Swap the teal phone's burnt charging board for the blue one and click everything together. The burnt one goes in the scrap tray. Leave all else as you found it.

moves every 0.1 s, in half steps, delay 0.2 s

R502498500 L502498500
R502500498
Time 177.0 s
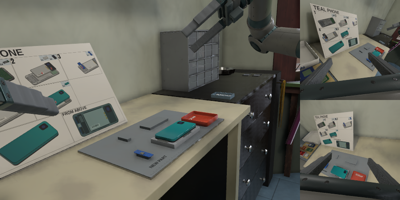C514 R524508439423563500529536588128e612508504 L446532330501536593591461514128e501556225

R501504496502496498500
R497510491505490497500
R492520485509482493500
R489530478511474492500e492508499
R486540472516466490500e490514500
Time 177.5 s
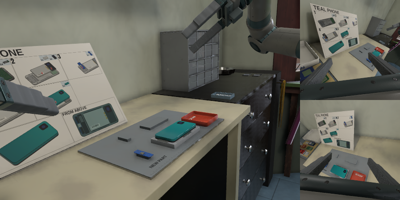C514 R524510438424565498526534591128e611509503 L446532330501536593591461514128e500556225

R483548465518458491500e488514498
R482554459518452489500e484518499
R481560454518446491500e484520498
R481566451518442491500e480522497
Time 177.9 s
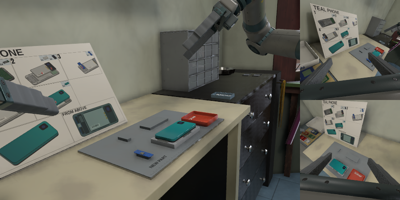C514 R521516434429569489510525596128e609510503 L446532330501536593591461514128e500556225

R484568449517440495500e482524497
R486568449517438497500e478528497
R486568449514438500500e480528497
R488568449512438502500e480530497
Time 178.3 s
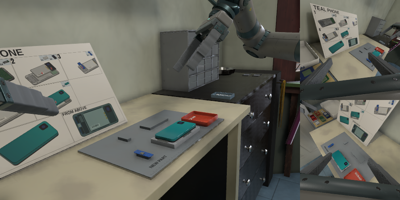C514 R517529424440575473474514595128e605515503 L446532330501536593591461514128e500556225

R490566450509442506500e483524495
R491562454507446507500e483528495
R492556458505450509500e485526496
R494550463503454509500e485524496
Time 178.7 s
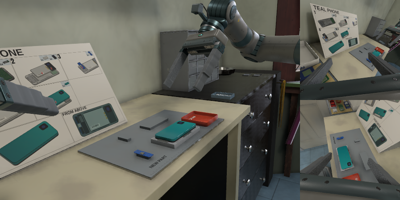C514 R515541416451576459442507581128e602519502 L446532330501536593591461514128e501556225

R495542469502462511500e488522496
R498536473501468508500e490514496
R499528480501476508500
R500520486501482506500
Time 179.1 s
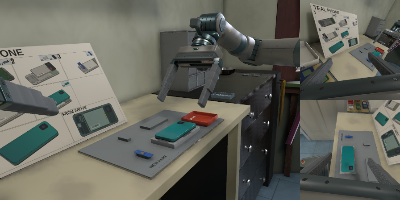C514 R514548411457575450426503567128e601522502 L446532330501536593591461514128e500556225

R501512492
hold
R502500498
hold
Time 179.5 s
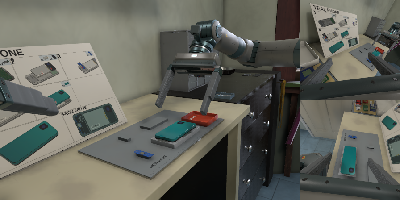C514 R513552409460574446419500559128e600524501 L446532330501536593591461514128e501556225

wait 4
R504498501
hold
hold
hold
R492514487498498502460
R484530473498498502460
R481544469498498500460
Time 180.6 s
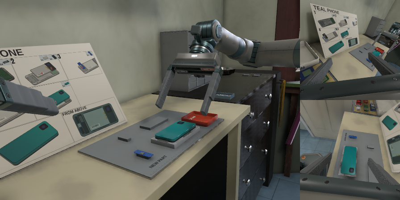C514 R514552409460574446419500559128e600524501 L446532330501536593591461514128e501556225

R482546473500500500479
R488540484
R495532491
R500522498
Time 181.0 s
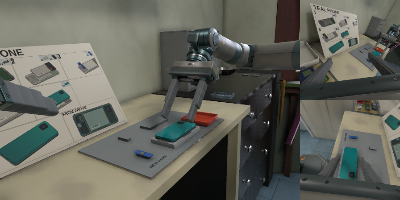C514 R510558404461574445419501558068e595528500 L445532330501536593591461514128e501556225

R502514500
hold
hold
hold
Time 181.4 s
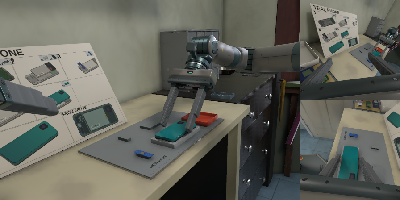C514 R510563403461574445419500558068e595531499 L446532330501536593591461514128e501556225

R502498500500500502460
R502498500500500502460
R502498498500500500490
R502498498500500500490
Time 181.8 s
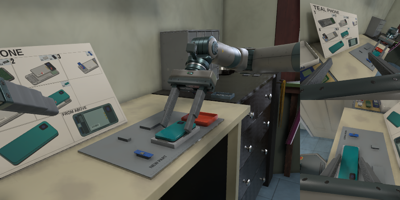C514 R510563403460574445419500558058e595531499 L446532330501536593591461514128e501556225

R502496498500500500490
R502486500
R501476504e498482502
R490466523
R477468545
R460478573
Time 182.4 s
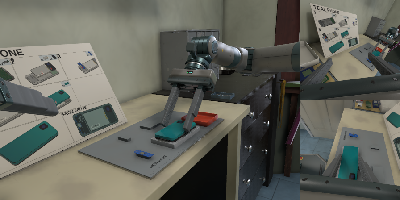C514 R510561403461574445419500558058e595530499 L446532330501536593591461514128e501556225

R449490591
R445506603
R446518601
R457530582
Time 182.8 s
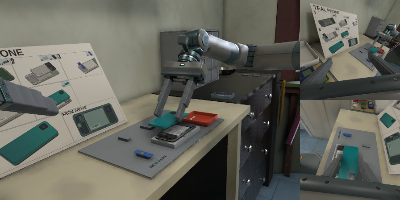C514 R504557413461574445419500558058e597528500 L446532330501536593591461514128e500556225

R471536558
R485536532
R496528515
R499520504
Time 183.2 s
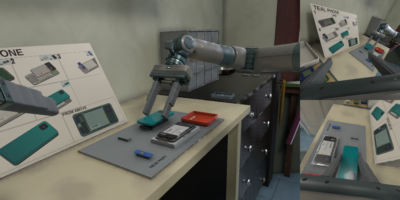C514 R495563429461573444419501558058e598531500 L446532330501536593591461514128e500556225

R502512500
hold
hold
R502502500500500500510
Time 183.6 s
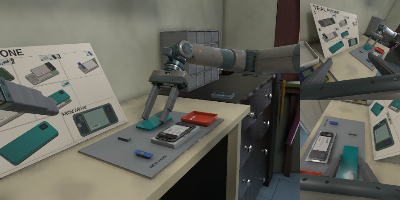C514 R495566430460573445419500558058e598532500 L446532330501536593591461514128e500556225

R502502500500500500508
R502496500
R502482498
R503466496
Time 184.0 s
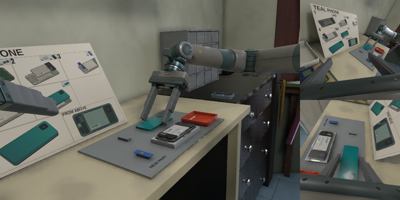C514 R495567430460574445419500558066e598532500 L446532330501536593591461514128e500556225

R507456481
R510456459500500502500e484480498
R519464432e480480497
R524474413
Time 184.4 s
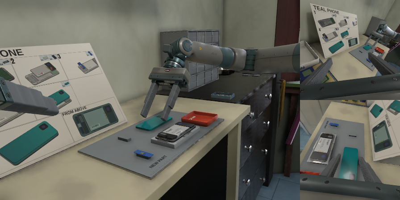C514 R495561428460573445419500559066e597530500 L446532330501536593591461514128e500556225

R526482401498500502500
R527492395
R527498395
R528504397
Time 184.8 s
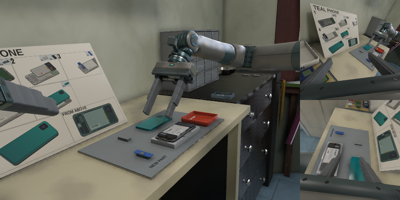C514 R498558416460573445419500559066e594528499 L446532330501536593591461514128e500556225

R524512415
R518518436498500502500
R512522461
R507522483
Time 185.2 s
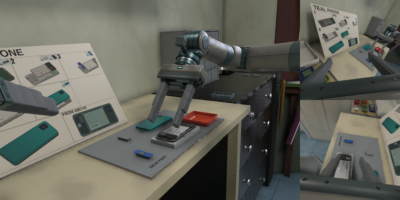C514 R502559398459573445419499559066e585529496 L446532330501536593591461514128e500556225

R505516495
R504512501
R502506500
R502502500
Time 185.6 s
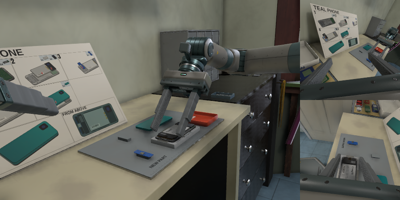C514 R503562394459572444419500559066e585531496 L446532330501536593591461514128e500556225

hold
hold
R502498500500498500460
R502498500500498500460
R502498500500500500460
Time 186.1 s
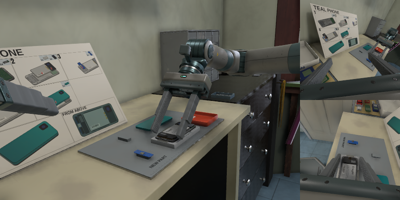C514 R503563394459572444419500559066e585532496 L446532330501536593591461514128e500556225

R504498501500500500490
R504492501500500500490
R504480501500500500490
R491468503
R468460509e477474492
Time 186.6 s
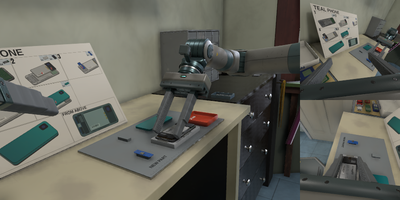C514 R503563394459572444419500559051e584532495 L445532330501536593591461514128e500556225

R439472517
R411484524
R396498528
R390508529
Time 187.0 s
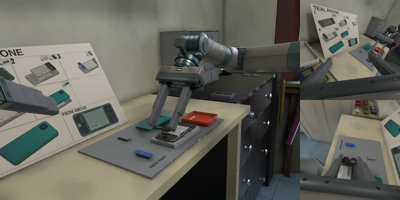C514 R499558396460572444419500558051e582528495 L446532330501536593591461514128e500556225

R403520527
R426530521
R455534515
R478530509
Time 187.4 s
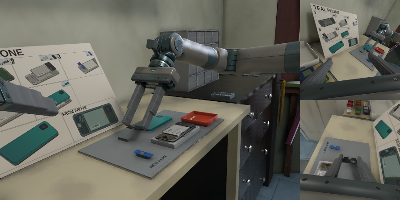C514 R481559400460572443418501558051e573530490 L445532330501536593591461514128e500556225

R493522505
R500514502
R502510500
hold
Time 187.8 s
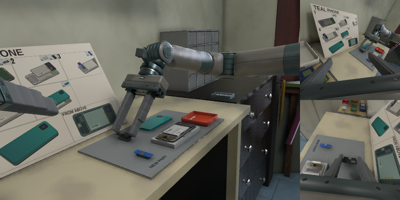C514 R475564402459572444419500558051e570533488 L446532330501536593591461514128e500556225

hold
hold
hold
R502500500500500500510
R502500500500500500505
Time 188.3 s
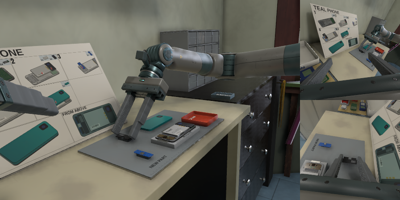C514 R475566402459572444419500559051e570534488 L446532330501536593591461514128e500556225

R502496500
R504484501
R506470499
R521458493500500498500
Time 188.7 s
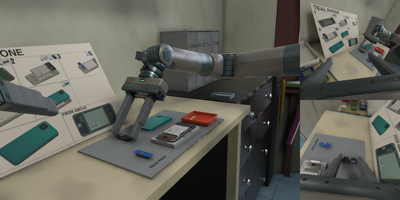C514 R475566402459572444419500559056e570534488 L446532330501536593591461514128e500556225

R543456486
R570462477502500498500e520470515
R594476470504500499500e531472521
R607488466505500497500
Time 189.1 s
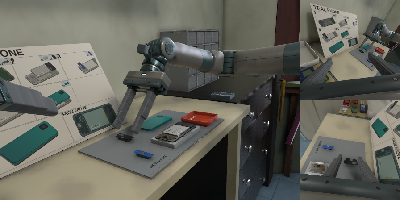C514 R479560401460573444419500559056e572530489 L445532330501536593591461514128e500556225

R609500466505498497500
R590514472503498496500
R568522478
R541528486
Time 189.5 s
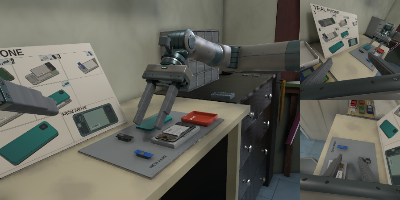C514 R495558395460575446419499559056e578527493 L446532330501536593591461514128e500556225

R521528493500500498500
R509522497
R504514501
R502506500
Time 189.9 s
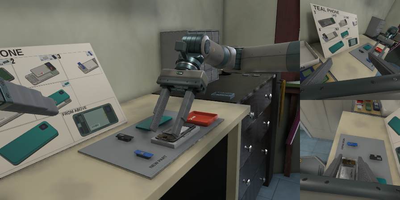C514 R502563393461575447419500559056e580529494 L446532330501536593591461514128e500556225

hold
hold
R502504500500500500460
R502504500500500500460
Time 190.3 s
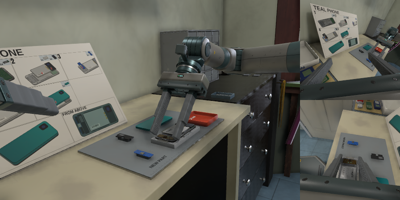C514 R502563393461575447419500559056e580530494 L446532330501536593591461514128e500556225

R502504500500500500460
R502504500500498498490
R502502500500498498490
R502492500500500498490
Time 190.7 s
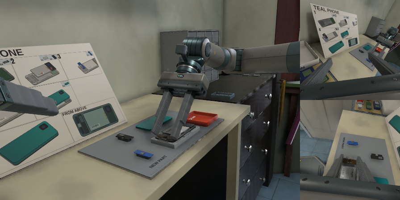C514 R502563393461575446419500559047e580530494 L446532330501536593591461514128e500556225

R506478503
R517468519
R530466539
R547474562
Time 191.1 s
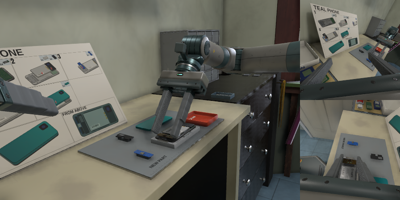C514 R502562393462575446419501559047e580529494 L445532330501536593591461514128e500556225

R559482578e597484538
R567490589
R571494592
R571500592
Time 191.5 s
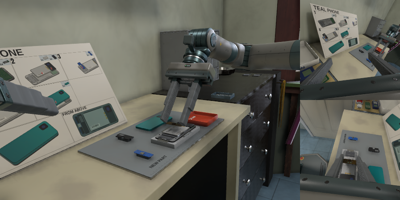C514 R510558403461575447419500559047e590526498 L446532330501536593591461514128e500556225

R569504592
R569512592
R565516587
R556524572
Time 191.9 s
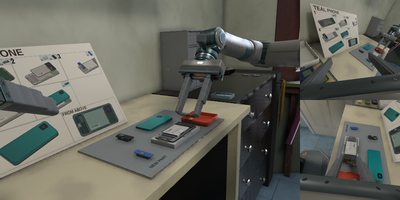C514 R522558421461575446419500559047e617525504 L446532330501536593591461514128e501556225

R541528551
R524532528
R512532514
R505524505502500500500
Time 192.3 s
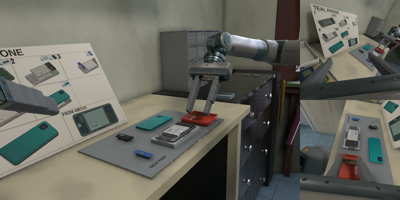C514 R530563431462575446419501559047e631525504 L446532330501536593591461514128e501556225

R502516500
hold
hold
L502498498
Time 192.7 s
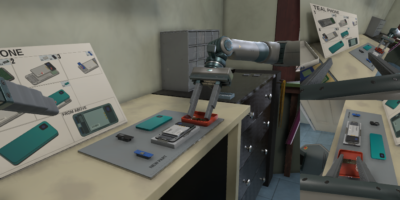C514 R530566431462575447419500559047e632526504 L446532330501536593591461514128e501556225

hold
hold
R502500500500500500510
R502500500500500500507
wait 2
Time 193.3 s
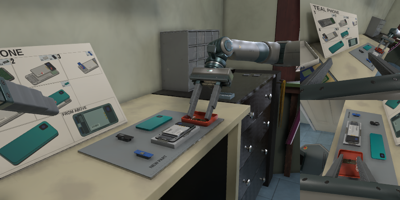C514 R530566431461575447419500559054e632526504 L446532330501536593591461514128e501556225

R502490500
R502470498
R492456487
R475456464e449490504
R455464438
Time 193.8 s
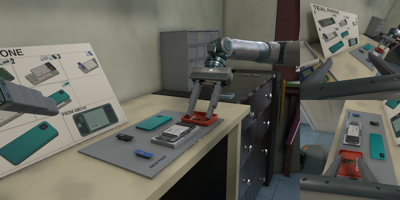C514 R530564431462575447419500559054e631525504 L446532330501536593591461514128e501556225

R436474415498498502500
R427482399
R422488393
R420492390497500504500
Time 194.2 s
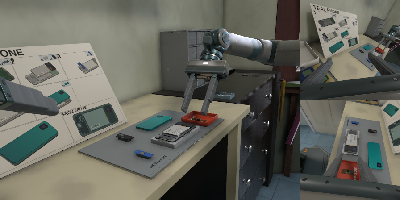C514 R522558421462575446419500558054e614525504 L446532330501536593591461514128e500556225

R420496388
R420498388e358506451
R420500390497502504500e365506444
R420504390e372506439
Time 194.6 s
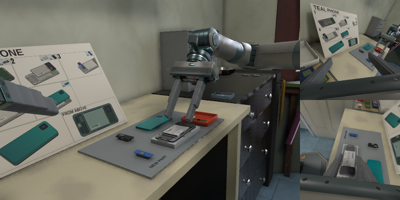C514 R510558405462574445418500558054e595527500 L446532330501536593591461514128e500556225

R420510392e373512429
R428516402498500502500e391516432
R443520422
R463518450
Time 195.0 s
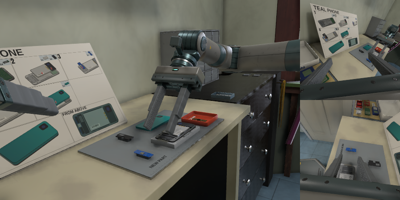C514 R496558387461574445419500558054e573527490 L446532330501536593591461514128e501556225

R484512475
hold
R500500498
hold
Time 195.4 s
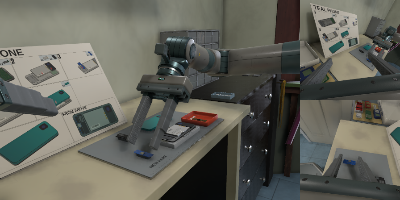C514 R488562376461573444419501558054e561530482 L446532330501536593591461514128e501556225

hold
R502508502500502502500
R502516502
R502520502
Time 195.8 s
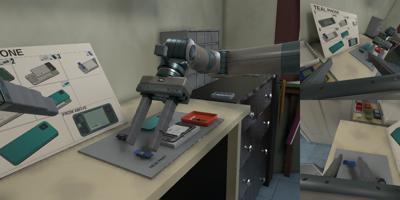C514 R488562375460573444419500558054e561530482 L446532330501536593591461514128e501556225

R502516502
hold
hold
hold
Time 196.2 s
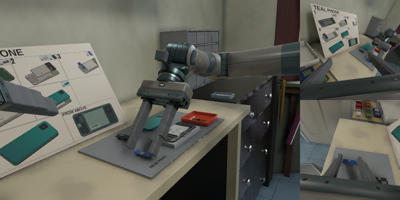C514 R488565376459573444419500559054e562532482 L446532330501536593591461514128e501556225

hold
R504498501500500500497
hold
hold
R502498500500500500497
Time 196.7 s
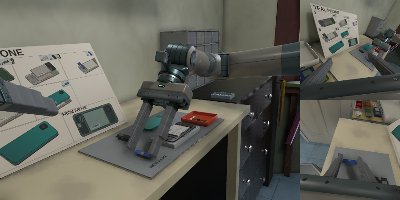C514 R488565376459573444419500559051e562533482 L446532330501536593591461514128e501556225

hold
R502498500500500500497
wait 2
R504492503500500502496
R504480503500500502509
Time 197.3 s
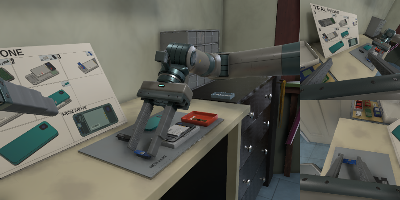C514 R488565376460573445419500559047e562532482 L446532330501536593591461514128e501556225

R510466512
R524454528500500500500
R545458552
R565472575
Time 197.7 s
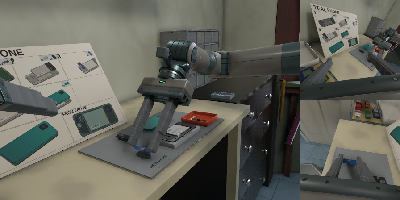C514 R489561377459572445419499559048e563530484 L445532330501536593591461514128e501556225

R570494582e598494560
R560512570
R541520547
R523516524500498498500
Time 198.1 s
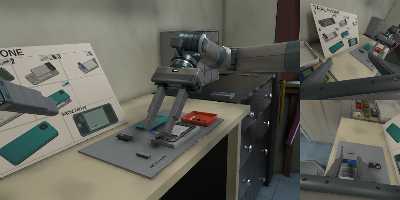C514 R499559390459572445419499559048e578528493 L446532330501536593591461514128e501556225

hold
hold
hold
hold
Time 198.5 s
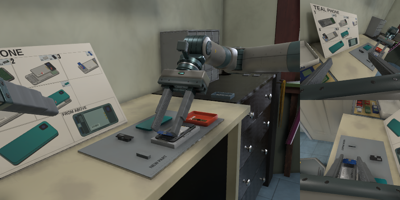C514 R502561392460573444419500558048e582529495 L446532330501536593591461514128e501556225

R502504500
R502508500
R502512500
R502510502
R502510502
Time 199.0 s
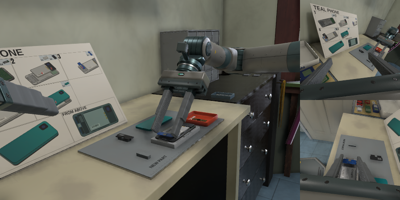C514 R502562393460573444419500558048e582530494 L446532330501536593591461514128e501556225

R502508500
hold
hold
hold
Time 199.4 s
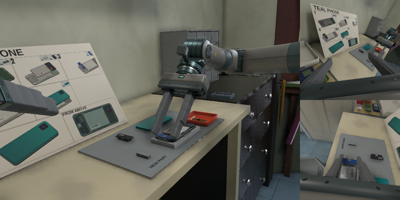C514 R502563393459572444419500559048e582531495 L446532330501536593591461514128e501556225

R504502501500500500510
R504502501500500500505
hold
R504498501
R504492501
R504484501
hold
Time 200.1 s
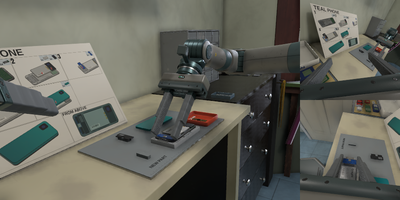C514 R502563393459572444419500559048e583531495 L446532330501536593591461514128e501556225

hold
hold
hold
hold
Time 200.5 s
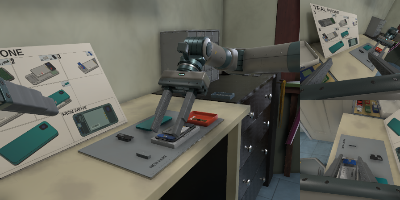C514 R502561393460572444419500559053e582530495 L446532330501536593591461514128e501556225

hold
R502498500500500500465
hold
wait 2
R502500500
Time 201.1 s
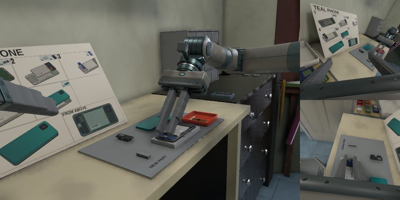C514 R502561393460572444419500559018e582530495 L446532330501536593591461514128e501556225

R502504500
R502510500
R502514500
R502516500
R504518501
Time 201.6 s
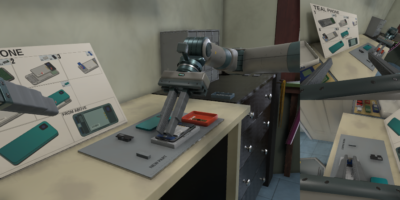C514 R502562393460572444419500559018e582531495 L446532330501536593591461514128e501556225

R504520501
hold
R502514500
R502506500
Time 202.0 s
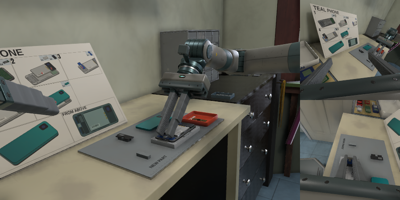C514 R502563393459571444419499559018e583531495 L446532330501536593591461514128e501556225

R502502500
hold
hold
hold
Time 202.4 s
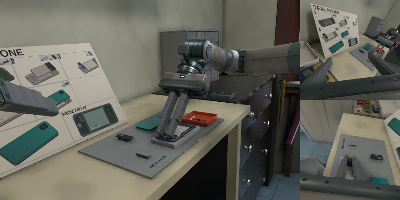C514 R502563393459572444419500559018e583531495 L446532330501536593591461514128e501556225

hold
hold
R502488500502500500540
R498476502502500500540
R480466509500500500527
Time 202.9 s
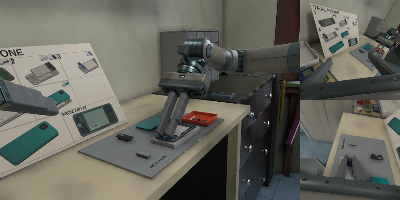C514 R502563393460572444419500559018e582531495 L446532330501536593591461514128e501556225

R457466516
R429476525e471488489
R410488530
R399500535500502502500
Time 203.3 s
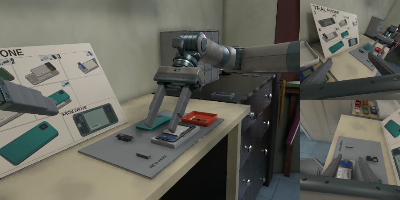C514 R496558395460573444419500558059e579528493 L446532330501536593591461514128e501556225

R399510535
R416520529
R440526523500500502500
R467520515
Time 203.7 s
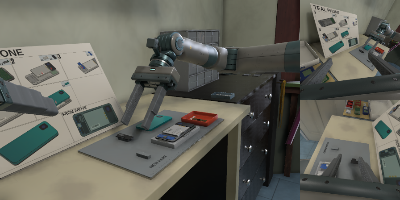C514 R479559400460572444419500559059e572529489 L446532330501536593591461514128e501556225

hold
hold
R502500500
hold
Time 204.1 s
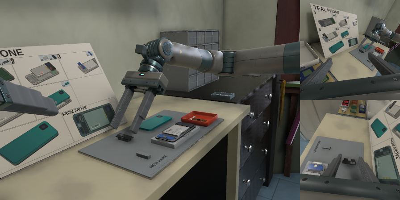C514 R475562402459572444419500558059e570531488 L446532330501536593591461514128e501556225

hold
R502508500
R504516501498500502500
R504520501
R504516501
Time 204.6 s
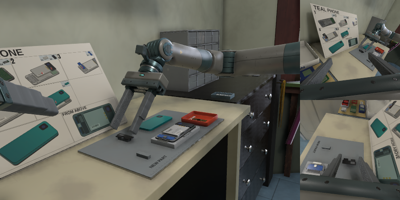C514 R475562402459572444419500559059e570531488 L446532330501536593591461514128e501556225

R502508500
hold
hold
hold
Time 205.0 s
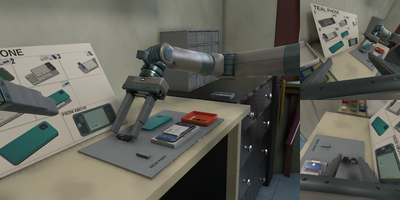C514 R475565402459571443419500559059e571534488 L446532330501536593591461514128e501556225

R504498501500500500497
hold
R502498500500500500497
hold
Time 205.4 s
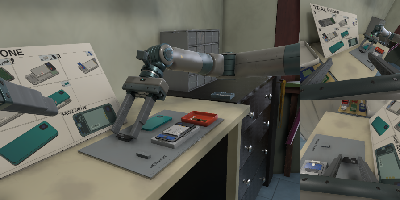C514 R475565402459571443419500559056e571534488 L446532330501536593591461514128e501556225

R502498500500500500497
hold
hold
hold
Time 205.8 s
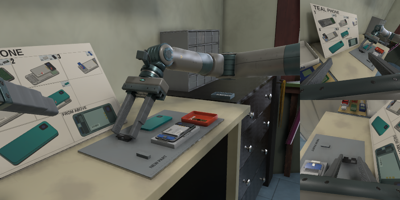C514 R475565402459571443419500559052e571533488 L446532330501536593591461514128e501556225

R502492500
R502480500
R512466498
R533458493
R561460487
R586468479e535476522
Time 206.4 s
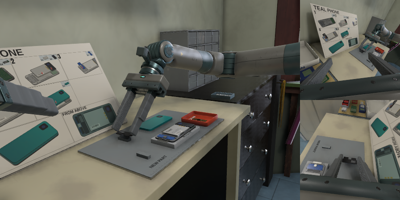C514 R477561402459571443419500559052e572531489 L445532330501536593591461514128e501556225

R603482474500500498500
R614494471
R605506474
R584516479
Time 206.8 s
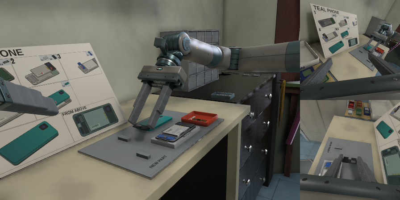C514 R492557398459572444419500559052e579528493 L446532330501536593591461514128e501556225

R557518485
hold
hold
hold
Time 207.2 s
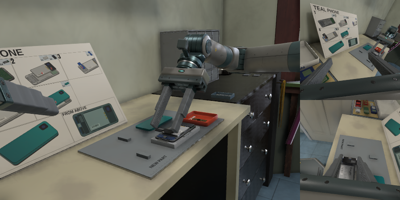C514 R503560395459572444419500559052e584529496 L446532330501536593591461514128e501556225

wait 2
R502504500
R502510500
R502514500500500502500
R502512500
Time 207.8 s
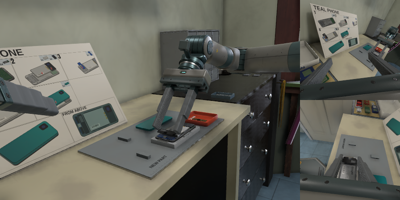C514 R503560394459572444419500559052e585530496 L446532330501536593591461514128e501556225

R502510500
R502508500
hold
R502506500500500500496
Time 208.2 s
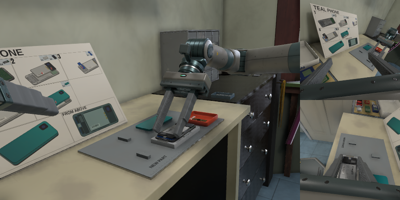C514 R503563394459571443419500559052e585531496 L446532330501536593591461514128e501556225

R502506500502500498509
hold
hold
R502502500500500500500
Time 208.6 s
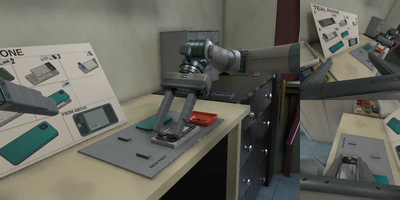C514 R503563394459571443419500559052e585532496 L446532330501536593591461514128e501556225

hold
hold
hold
R502500500500500500510
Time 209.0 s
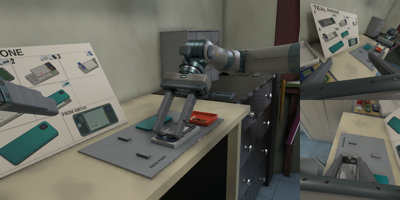C514 R503563394459571443419500559052e585532496 L446532330501536593591461514128e501556225

R502500500500500500505
R504498499
R502494500
R500486498
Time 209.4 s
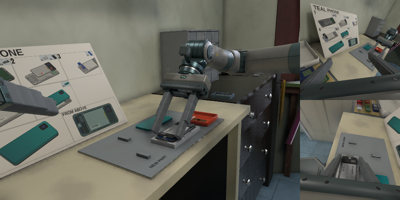C514 R503563394459572443419500559059e585532496 L446532330501536593591461514128e501556225

R499478494
R499480494
hold
hold
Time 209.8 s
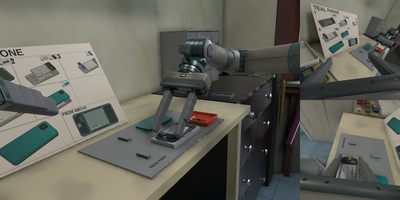C514 R503562394459572443419500559057e585531496 L446532330501536593591461514128e501556225

hold
hold
R502498500500500500463
hold
hold
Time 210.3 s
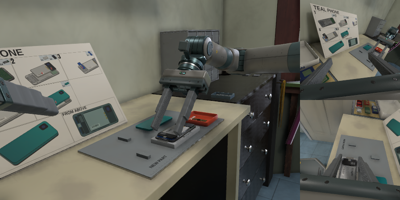C514 R503561394459572443419500559057e584530495 L446532330501536593591461514128e501556225

hold
R502502500
R502506500
R502510500
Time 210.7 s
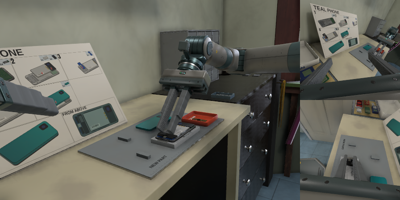C514 R503561394459572443419500559020e584530495 L446532330501536593591461514128e501556225

R502514500
R504516501
R504520501
R504524501
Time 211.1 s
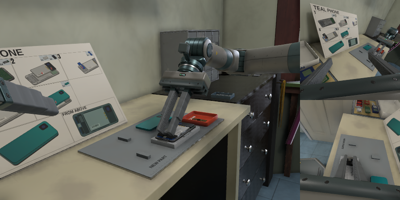C514 R503562394459571443419500559020e584531495 L446532330501536593591461514128e501556225

hold
R502516500
R502508500e494492499
R502502500
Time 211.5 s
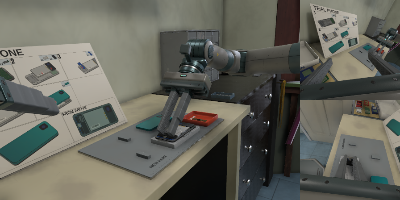C514 R503562394458570443419499559020e585532496 L446532330501536593591461514128e500556225

hold
hold
hold
hold
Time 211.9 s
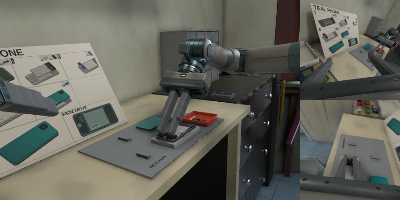C514 R503562394459571443419500559020e584530496 L446532330501536593591461514128e500556225

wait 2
R502490500502500500540
R501476504502500500540
R496468524500500500531
R493470547500500500500
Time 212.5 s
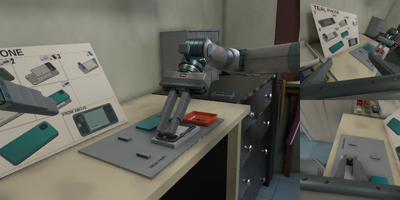C514 R503562394459572444419500559053e584529495 L446532330501536593591461514128e501556225

R486480575
R483488595502500498500
R480498604
R479504608
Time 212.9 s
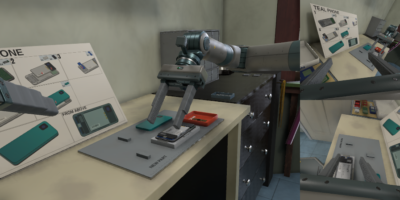C514 R501557400459572444419500559068e587528497 L446532330501536593591461514128e501556225

R479510606502500498500
R480516602
R485524583
R490530561502502500500
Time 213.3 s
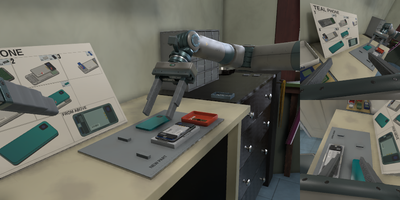C514 R497558420460573444419500558068e596528500 L446532330501536593591461514128e501556225

R495522534
hold
hold
R502500500
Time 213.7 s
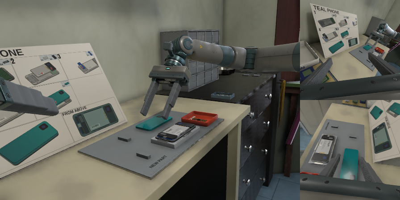C514 R495562429460573445419500559068e598530500 L446532330501536593591461514128e501556225

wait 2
R502508500
R502516500
R502520500
R502516500
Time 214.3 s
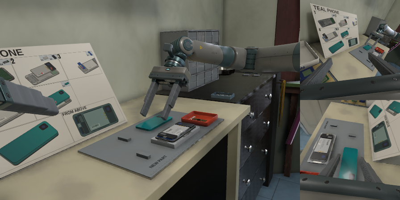C514 R495563430460573445419500559068e599531500 L446532330501536593591461514128e501556225

hold
hold
hold
hold
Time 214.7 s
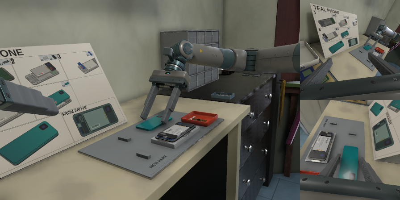C514 R495566430460573445419500559068e599532500 L446532330501536593591461514128e501556225

R502500500500500500497
R502500500500498500496
hold
R502498498500500500497
hold
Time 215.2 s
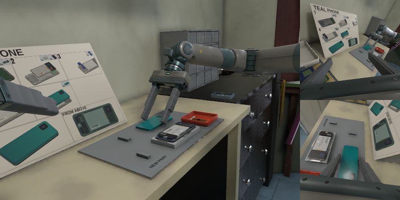C514 R495566430460574445419500559064e599532500 L446532330501536593591461514128e501556225

R502498500500500500497
R502498500
R502498500500500500497
hold
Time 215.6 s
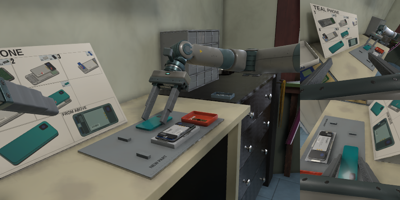C514 R495566430460574445419500559059e599532500 L446532330501536593591461514128e501556225

hold
R502490500500500500496e498488502
R502474500500500500508e496484501
R508460489
R519454471
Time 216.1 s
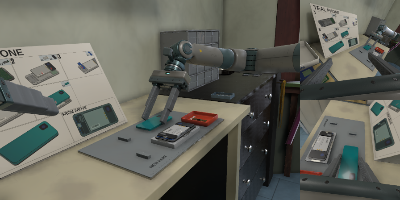C514 R495565430460574445419500559059e599530500 L446532330501536593591461514128e500556225

R533458444
R545470422
R555482405
R561494396
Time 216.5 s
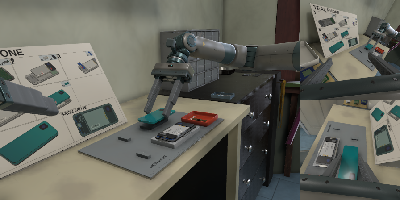C514 R499558422460574446419500559059e598527501 L446532330501536593591461514128e501556225

R555506405
R544516424
R530516450
R518510473
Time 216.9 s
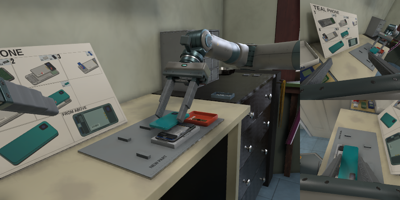C514 R508559407460574446419499559059e595527500 L446532330501536593591461514128e501556225

hold
hold
R502500500
hold
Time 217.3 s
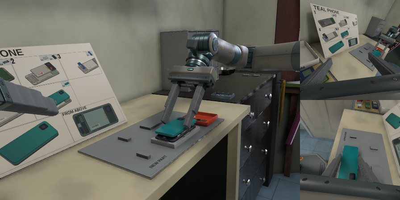C514 R510560403460574445419500559059e595528500 L446532330501536593591461514128e500556225

hold
R502498500
R502500500500500500492
R502506500
R502510500
R502512500e498500498
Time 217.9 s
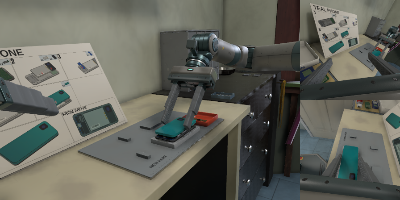C514 R510561403460574445419500559058e595528500 L446532330501536593591461514128e501556225

R502512500
R502514500
R502516500
R504522501
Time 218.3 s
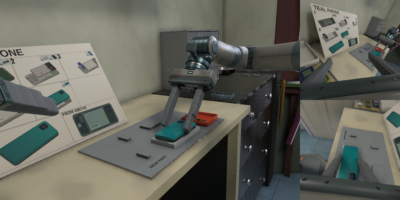C514 R510563403460574445419500559058e595529500 L446532330501536593591461514128e501556225

R504526501
hold
R502518500
R502508500
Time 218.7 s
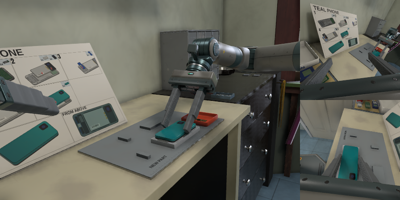C514 R510563403459572444419499559058e596530500 L446532330501536593591461514128e501556225

R502500500
R502496500
R502494500
R502492500
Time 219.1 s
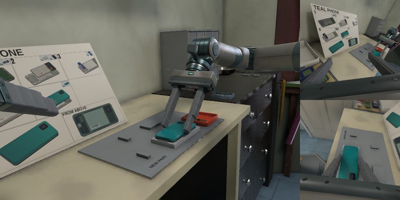C514 R510563403460573445419499559058e596530500 L446532330501536593591461514128e501556225

hold
hold
hold
hold
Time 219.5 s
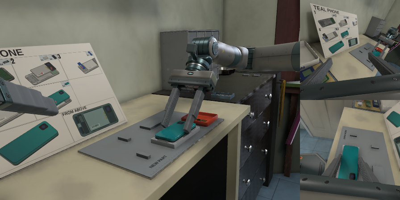C514 R510563403460574446419500559058e595529500 L446532330501536593591461514128e501556225

R502492500498500500527
hold
hold
R504502501
R504496501
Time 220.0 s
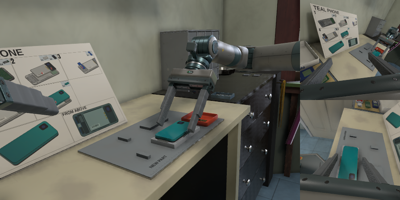C514 R509562403460574445419500559085e595529500 L446532330501536593591461514128e501556225

R504484501
R506460503
R511436510
R517416521
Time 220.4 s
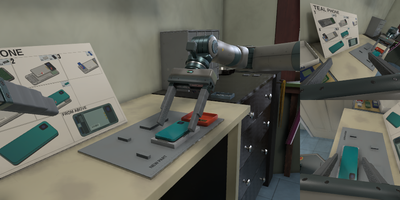C514 R510561403460573445419500559085e595528500 L446532330501536593591461514128e501556225

R527404535
R533400546e539446512
R539404551
R535418546
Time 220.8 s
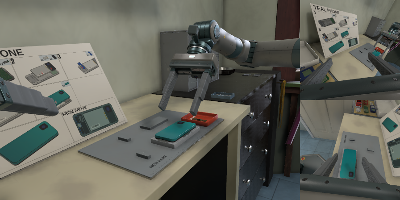C514 R513547407460574445419500559085e599520501 L446532330501536593591461514128e501556225

R531438535
R521462523
R510478512
R505492505
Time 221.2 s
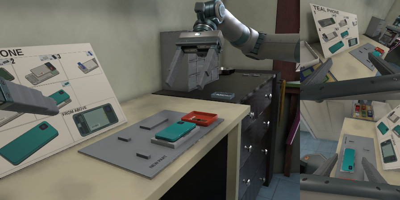C514 R518534415460573445419500559085e606515503 L446532330501536593591461514128e501556225

hold
hold
hold
hold
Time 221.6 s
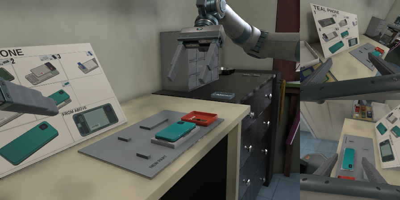C514 R519533416460574445419500559085e606515503 L446532330501536593591461514128e501556225

hold
hold
hold
hold
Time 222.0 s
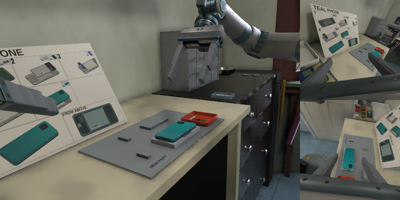C514 R519533416460574445419500559085e606515503 L446532330501536593591461514128e501556225

hold
hold
hold
hold
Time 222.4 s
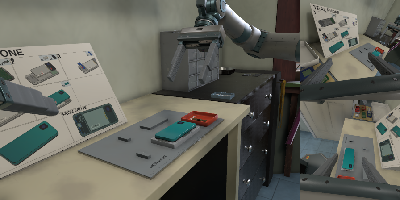C514 R519533416460574445419500559085e606515503 L446532330501536593591461514128e501556225

done
